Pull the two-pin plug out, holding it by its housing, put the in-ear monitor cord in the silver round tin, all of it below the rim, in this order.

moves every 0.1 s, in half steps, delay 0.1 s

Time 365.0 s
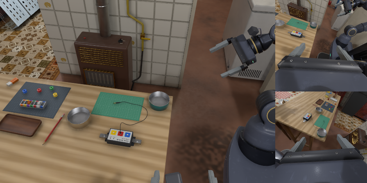C545 R575637425417556500480470593110e689604382 L524627308520552583597479490110e588577259

hold
R500494500 L500494500
R500482500e500482500 L500480500e500482500
R500464500e500464500 L500464500e500464500
R501450502e500454500 L502450499e502454499
R502446499e499454498 L502448499e502456499
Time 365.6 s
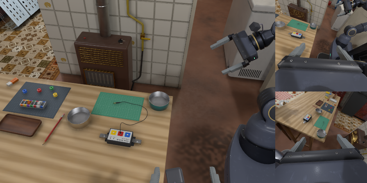C545 R575631425417556500480469593110e689600382 L524621308520552583597479490110e588574259

R502452499e499456498 L500450500e502456499
R500456500e500456500 L500456500e500456500
R500458500e501456502 L500458500e500456500
R500466500e501456502 L501466502e498456501
R500482500e501470502 L501482502e496470502
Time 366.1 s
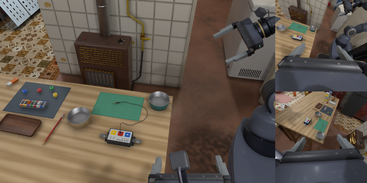C545 R575619425417556500480469593110e689589382 L524609308520552583597479490110e589562259

hold
hold
hold
hold
R485508491504494500460
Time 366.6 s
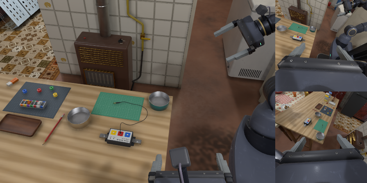C545 R575618425417556500480469593110e689585382 L524608308520552583597479490110e588558259

R465518481510486498460 L500498500
R445528472516480497460
R435534468520476495460
R425540462524470495460
R418544456526466495471
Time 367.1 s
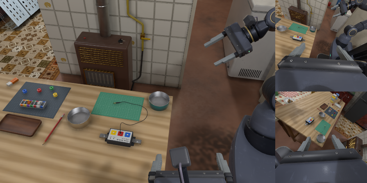C545 R563625419419558494465459584065e684580392 L524608308520552583597479490110e588558259

R416546457527466496500
R416546457527466496500
R416548457529464496500
R416548457531460495500
R419548458532460494500
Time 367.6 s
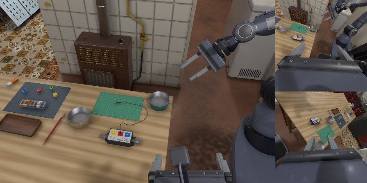C545 R541637407425565484439444556044e658566411 L524608308520552583597479490110e588558259

R420548460534460493500
R418550461535456495500
R421550462535454495500
R421554462539452493500
R422554464539450493500
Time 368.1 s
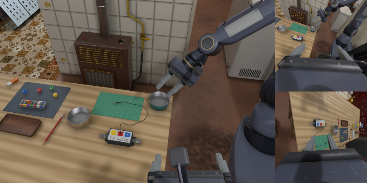C545 R519651397437575479422438509044e620557408 L524608308520552583597479490110e588558259

R422554464541446492500
R428552469542446491500
R434550471543446493500e397528439
R438550476543446493500e406534440
R446546479543444493500
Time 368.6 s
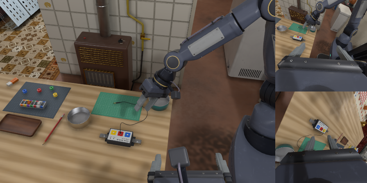C545 R500665388453587484429451450044e589561395 L524608308520552583597479490110e588558259

R453544484545444492500
R457542489545444492500
R464538493542448491500
R472532497539452493500
R479526498532458494500
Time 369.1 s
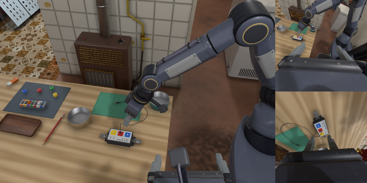C545 R488677385465593499463485409044e571571382 L524608308520552583597479490110e589558259

R485526500522470496500
R487526500514482498500
R494518501
hold
hold
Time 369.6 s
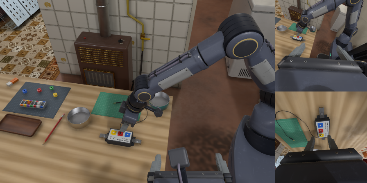C545 R484683384467594506481500402044e564578376 L524608307520552583597479490110e589558259

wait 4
R503496503
hold
hold
hold
R496530502500500500470
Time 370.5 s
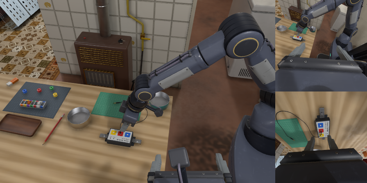C545 R484682384467594506481500402044e565577376 L524608308520552583597479490110e588558259

R492558502
R488562503
R488542503
R492528502
R495520503
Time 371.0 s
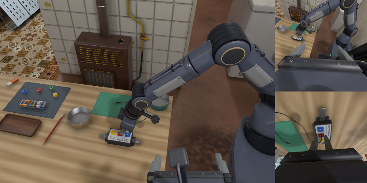C545 R481694385467594506481500402014e557585376 L524608308520552583597479490110e589558259

R499510503
R499504503
hold
hold
hold
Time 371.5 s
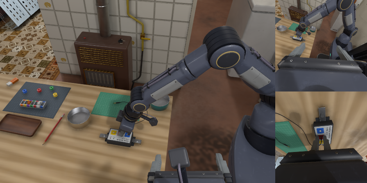C545 R480696385467594506481500402014e556587376 L524608307520552583597479490110e589558259

R503500501501500502486
hold
hold
R503498501
hold
hold
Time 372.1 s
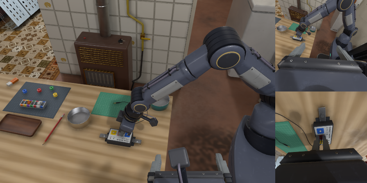C545 R480697385466594507481500402003e556586376 L524608307520552583597479490110e589558259

R503496501
R503494501
R503488501
R503478501
R503468501
R503462501
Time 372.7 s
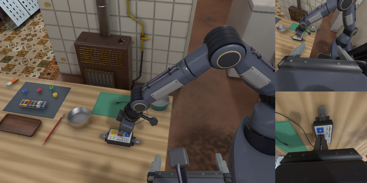C545 R480695385466594507481500402002e557585376 L524608307520552583597479490110e589558259

R503468501
hold
hold
hold
R503498501
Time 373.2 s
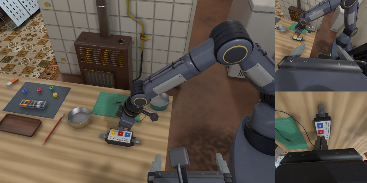C545 R481689385466594507481500402002e560582376 L524608308520552583597479490110e588558259

R503494501500502500500
R501474502495516503500
R498448505487534506500
R495424513481548507500
R492406521477558508500
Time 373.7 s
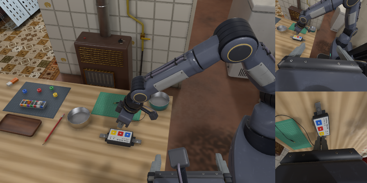C545 R480682386465593507465494406002e562580375 L524608307520552583597479490110e589558259

R488398527474562510500
R485396534475562512500
R479392541475562512500
R477396541474560510500
R476398544474558510500
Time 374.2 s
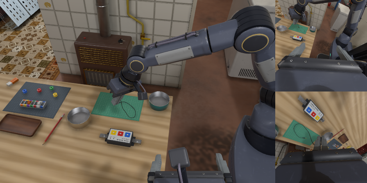C545 R476656394460592506424471442002e570573375 L524608308520552583597479490110e588558259

R475396547474560510500
R474400545472560511500e494504505
R473400546472560511500e484510509
R469400547470560512500e477518517
R468402546468562512500
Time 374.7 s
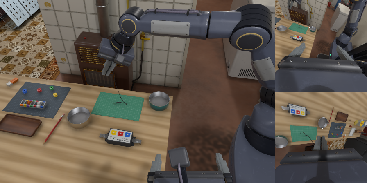C545 R468629405456589506410456498002e570572378 L524608308520552583597479490110e588558259

R465402545466564513500
R464406541465564516500
R464416536466562522500
R463422530465560529500
R463430524463558535500
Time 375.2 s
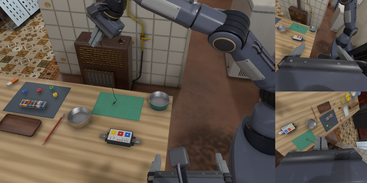C545 R458606415447584507434453558002e561580387 L524608308520552583597479490110e589558259

R459436517463552539500
R451440509473536541500
R445444501486520542500
R437452492497508541500
R432464481501502541500
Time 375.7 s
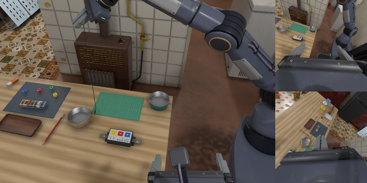C545 R446590418424564510474455586002e560582390 L524608308520552583597479490110e589558259

R428476474505500540500
R433486469506500537500
R440492470504500533500
R451496474504500529500
R462498480505500524500
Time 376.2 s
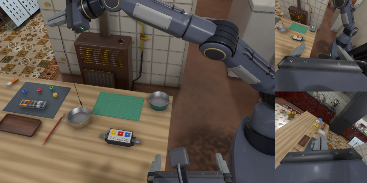C545 R428586411408536512490447584002e556587386 L524608308520552583597479490110e589558259

R473500484502500519500
R487498491501500511500
hold
hold
hold
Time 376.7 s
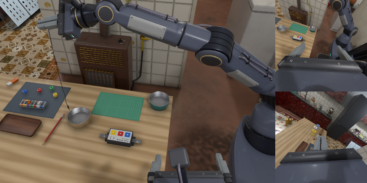C545 R422586408404526513496444583002e553590384 L524608308520552583597479490110e589558259

hold
hold
R505498502
hold
hold
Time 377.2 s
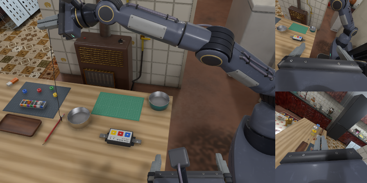C545 R423586408404526513496444583002e553590384 L524608308520552583597479490110e589558259

hold
R505500502
hold
hold
hold
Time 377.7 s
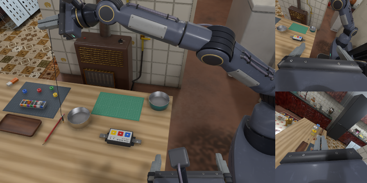C545 R423586408404526513496445583002e554589384 L524608308520552583597479490110e589558259

hold
hold
hold
hold
hold
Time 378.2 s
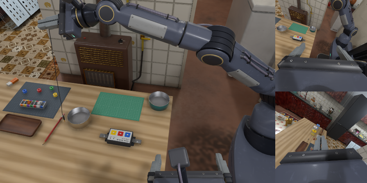C545 R423586408404526513496444583002e554589384 L524608308520552583597479490110e589558259

hold
hold
hold
hold
hold
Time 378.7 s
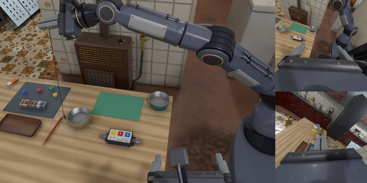C545 R423586408404526513496444583002e554589384 L524608308520552583597479490110e589558259

hold
hold
hold
hold
hold
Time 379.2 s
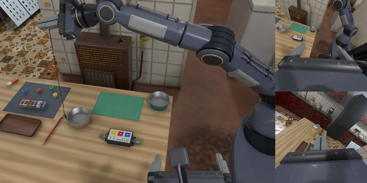C545 R423586408404526513496444583002e554589384 L524608308520552583597479490110e589558259

hold
hold
hold
hold
hold
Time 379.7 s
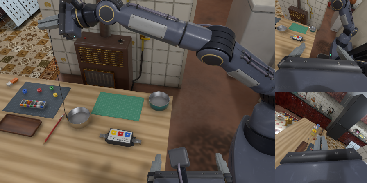C545 R423586408404526513496444583002e554589384 L524608308520552583597479490110e589558259

hold
hold
hold
hold
hold
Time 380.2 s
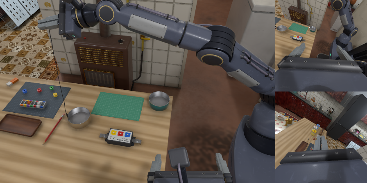C545 R423586408404526513496444583002e554589384 L524608308520552583597479490110e589558259

hold
hold
hold
hold
hold
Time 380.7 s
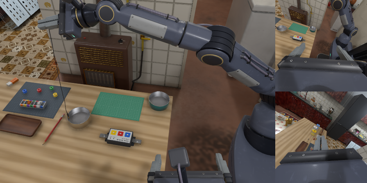C545 R423586408404526513496444583002e554589384 L524608308520552583597479490110e589558259

hold
hold
hold
hold
hold
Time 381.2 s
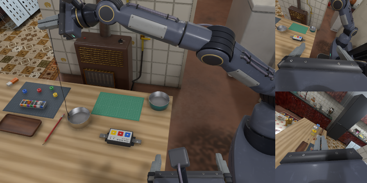C545 R423586408404526513496444583002e554589384 L524608308520552583597479490110e589558259

hold
hold
hold
hold
hold
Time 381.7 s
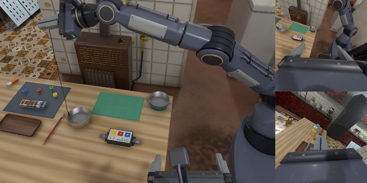C545 R423586408404526513496444583002e554589384 L524608308520552583597479490110e589558259

hold
hold
hold
hold
hold
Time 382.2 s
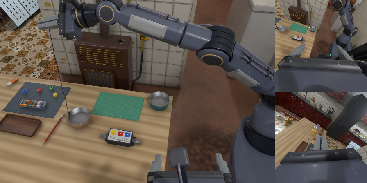C545 R423586408404526513496444583002e554589384 L524608308520552583597479490110e589558259

hold
hold
hold
hold
hold
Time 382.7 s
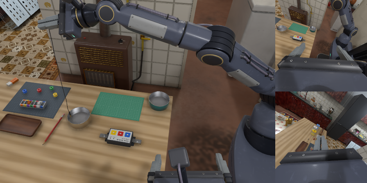C545 R423586408404526513496444583002e554589384 L524608308520552583597479490110e589558259

hold
hold
hold
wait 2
R500510509
R499526516
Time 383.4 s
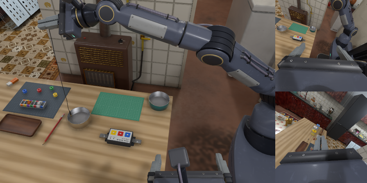C545 R423586408404526513496444583002e554589384 L524608308520552583597479490110e589558259

R499542516
R502548510
R513544500504498498500
R527538496508498494500
R551526492519494489500
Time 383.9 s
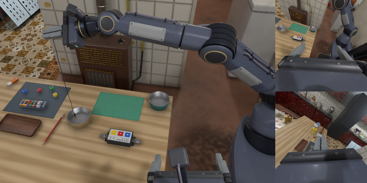C545 R423597410404526512495443582002e555588384 L524608308520552583597479490110e589558259

R571522487529490482500
R587520484537486476500
R593522481542482472500
R587524484547478467500
R576526489548476467500
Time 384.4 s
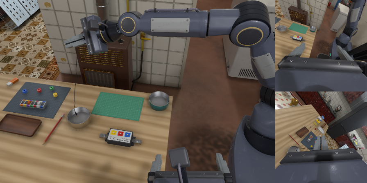C545 R442603406409540511474424559002e570572381 L524608308520552583597479490110e589558259

R557526494548472467500e525484488
R540524495548470467500e510494493
R525522497547468467500e496502502
R518518501542468472500e490506507
R512512501525480482500e490506507
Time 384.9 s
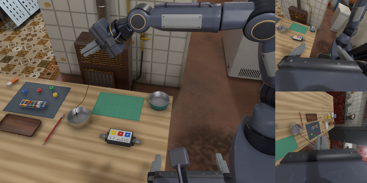C545 R454610404421561510440421509002e576567380 L524608308520552583597479490110e588558259

R507504501509492491500e495504503
hold
hold
hold
hold
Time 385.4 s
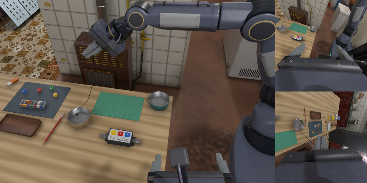C545 R454611404423564510436423503002e576568381 L524608308520552583597479490110e588558259

hold
hold
hold
hold
hold
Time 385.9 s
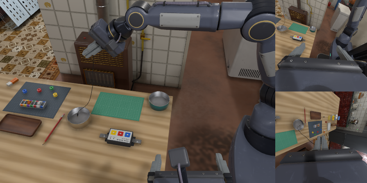C545 R454611404423563510436423503002e576568381 L524608308520552583597479490110e588558259

hold
hold
hold
hold
hold
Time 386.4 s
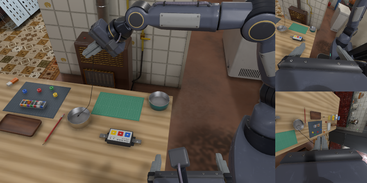C545 R454611404423563510436423503002e576568381 L524608308520552583597479490110e588558259

hold
hold
hold
hold
hold
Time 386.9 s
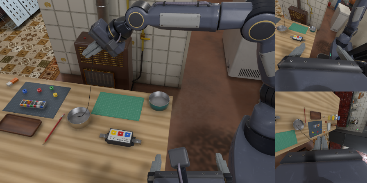C545 R454611404423563510436423503002e576568381 L524608308520552583597479490110e588558259

hold
hold
hold
hold
hold
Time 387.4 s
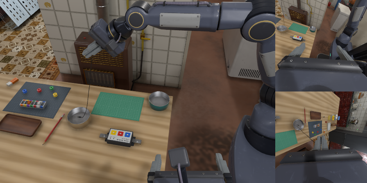C545 R454611404423563510436423503002e576568381 L524608308520552583597479490110e588558259

hold
hold
hold
hold
hold
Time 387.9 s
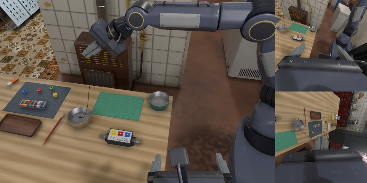C545 R454611404423563510436423503002e576568381 L524608308520552583597479490110e588558259

hold
hold
hold
hold
hold
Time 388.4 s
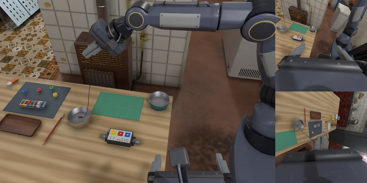C545 R454611404423563510436423503002e576568381 L524608308520552583597479490110e588558259

hold
hold
hold
hold
hold
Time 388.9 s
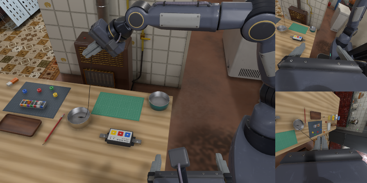C545 R454611404423563510436423503002e576568381 L524608308520552583597479490110e588558259

R502510519520482491500
R499520540542462481500
R488532560559442475500
R480536571569428473500
R467538572575420476500
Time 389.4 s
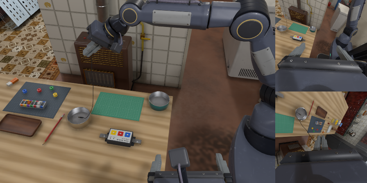C545 R452616413430571509433438460002e571571387 L524608307520552583597479490110e588558259

R458536566574420484500
R443536557577418491500
R431534545579418499500
R417532530585420512500
R412528510589426525500
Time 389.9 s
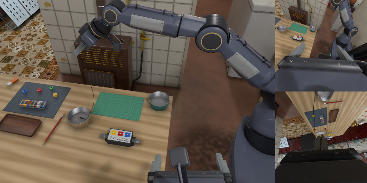C545 R438626428431571509483496402002e555590401 L524608308520552583597479490110e589558259

R418524480592430528500
R431520455594436523500
R444522431599438514500
R456522414599442505500
R475520403598444492500
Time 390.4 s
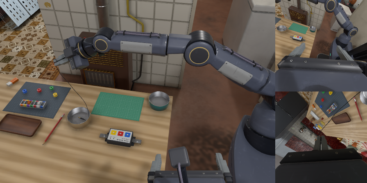C545 R419633419413549512532571437002e548603401 L524608308520552583597479490110e589558259

R494520401597444482500
R515522409592442471500
R533528419590438461500
R551530439584434453500
R564532457578430449500
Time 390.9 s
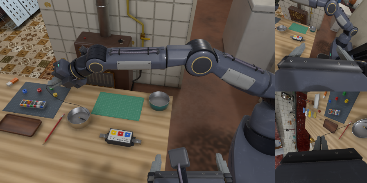C545 R420640396420559510559575530002e546604390 L524608307520552583597479490110e589558259

R578538477569424444500
R583540499555428444500
R579542523531450453500
R570544536511474462500
R557548551503486472500
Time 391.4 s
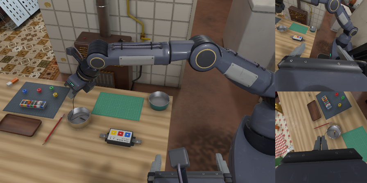C545 R439650394448585507546520587002e547600391 L524608307520552583597479490110e589558259

R544548557502488481500e503502530
R529548559504490489500
R515548557504490494500
R502548556504490498500
R490550555504492500500
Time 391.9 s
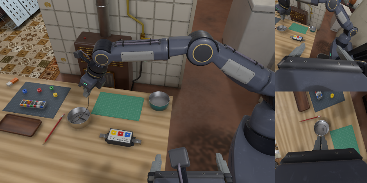C545 R446663408460591505539512591002e548601399 L524608308520552583597479490110e589559259

R479552549505496506500
R472550539503498512500
R465550529502500519500
R460548518501500522500
R459550506502500523500
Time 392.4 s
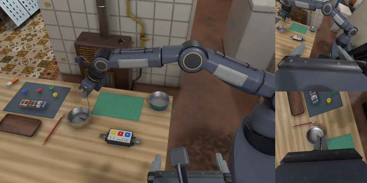C545 R439677419452587506535513593002e545613404 L524608308520552583597479490110e589559259

R461552496504500522500
R466548487503500521500
R472548482502500519500
R479542483503500516500
R483542482501500513500
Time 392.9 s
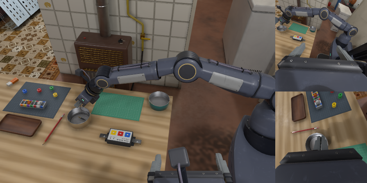C545 R429690417437577508532517593002e542623403 L524608308520552583597479490110e589559259

R487540482501500511500
R491536484501500511500
R494528487502500508500
R498520490503500505500
R500508496
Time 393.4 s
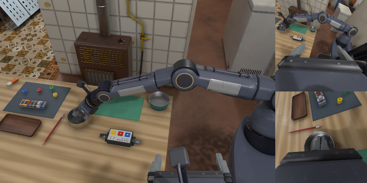C545 R426700413431572509531518593002e540631401 L524608308520552583597479490110e589559259

hold
hold
hold
R503498501498500501510
hold
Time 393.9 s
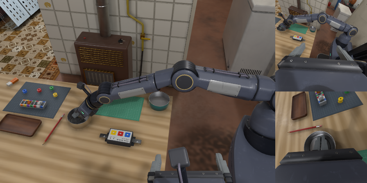C545 R426701412430571509531518594002e540632400 L524608308520552583597479490110e589559259

hold
hold
hold
hold
R504498494
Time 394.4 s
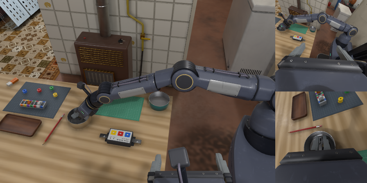C545 R426701412430571509531518593012e540632400 L524608308520552583597479490110e589559259

R507498486
R509496476
R510494473
R512488474
R512476479
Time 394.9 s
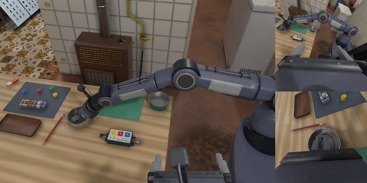C545 R427700407430571509531519593012e540628398 L524608308520552583597479490110e589559259

R516460488
R520440491
R530426493
R540416491
R549420493
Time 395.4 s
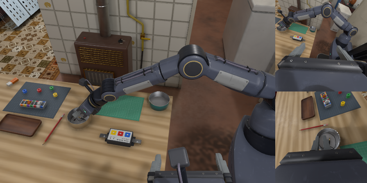C545 R432687404430571509531519593012e543613396 L524608308520552583597479490110e589559259

R554426493
R554442493
R546458494
R532472498
R517486499
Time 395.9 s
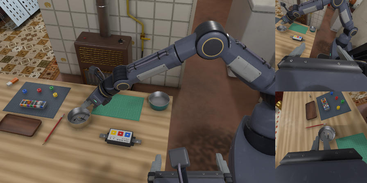C545 R444672402430571509531519593012e553592395 L524608308520552583597479490110e589559259

hold
hold
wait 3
R500498500
hold
hold
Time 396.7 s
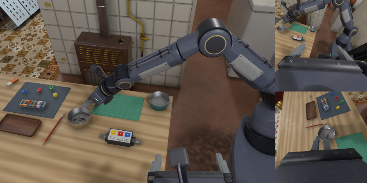C545 R445671402430571509531519593012e554590395 L524608308520552583597479490110e589559259

hold
R498518510499500494487
R491540519499500487500
R484564527497500479500e464566523
R483574525497500475500e460584518
R486574517497500475500
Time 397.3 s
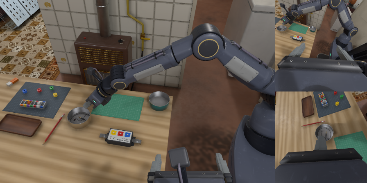C545 R443678405436577508532517593000e550597398 L524608308520552583597479490110e589558259

R489564514498500481500
R491550509497500488500
R491536504498500496500
R491528504
R488524503
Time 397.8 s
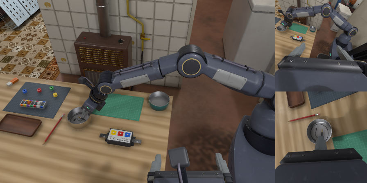C545 R439694409449586507535514593000e543616400 L524608308520552583597479490110e589559259

R488520503
R490518502
R495514503
R496510502
hold
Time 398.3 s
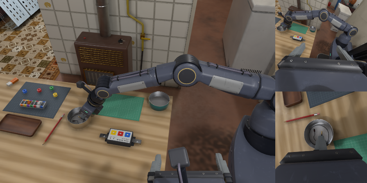C545 R436700409448585507534514593000e541625400 L524608308520552583597479490110e589559259

hold
R501498502
hold
hold
hold
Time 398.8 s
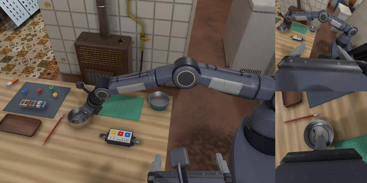C545 R435701409448585507534514593000e541627400 L524608308520552583597479490110e589559259

hold
hold
hold
hold
hold
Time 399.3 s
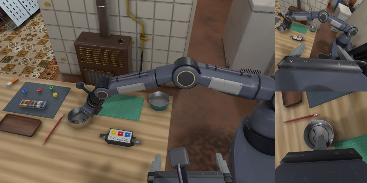C545 R435701409448585507534514593000e541627400 L524608308520552583597479490110e589559259

hold
R504482500
R506466499
R509446500
R516434501500500500540
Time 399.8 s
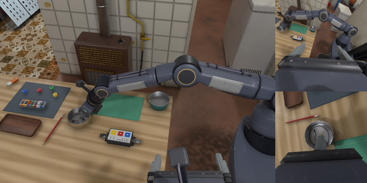C545 R435698409448585507534514593000e541624400 L524608308520552583597479490110e589559259

R527420501500500500540
R538410502500500500540
R549416502500500500540
R554430502500500500540
R551444501499500498526
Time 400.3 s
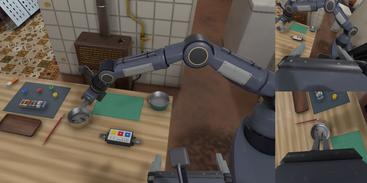C545 R443678410448585507535514593017e548603402 L524608308520552583597479490110e589559259

R545460501499500498500
R528478503
hold
hold
hold
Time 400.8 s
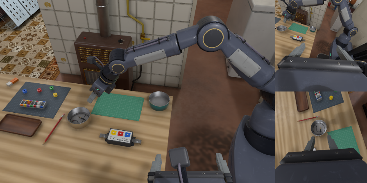C545 R451669410448585507534514593043e555591403 L524608308520552583597479490110e589559259

R503498501
hold
hold
hold
hold
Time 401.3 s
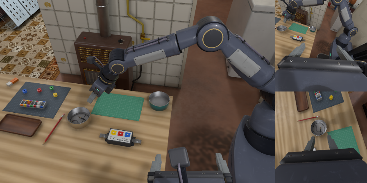C545 R451669410448585507534514593043e555591404 L524608308520552583597479490110e589559259

hold
hold
hold
hold
hold
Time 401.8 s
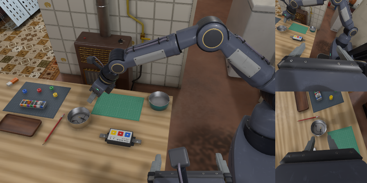C545 R451669410448585507534514593043e555592404 L524608308520552583597479490110e589559259

hold
hold
hold
hold
hold
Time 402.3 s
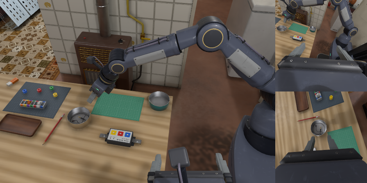C545 R451669410448585507534514593043e555592404 L524608308520552583597479490110e589559259

done
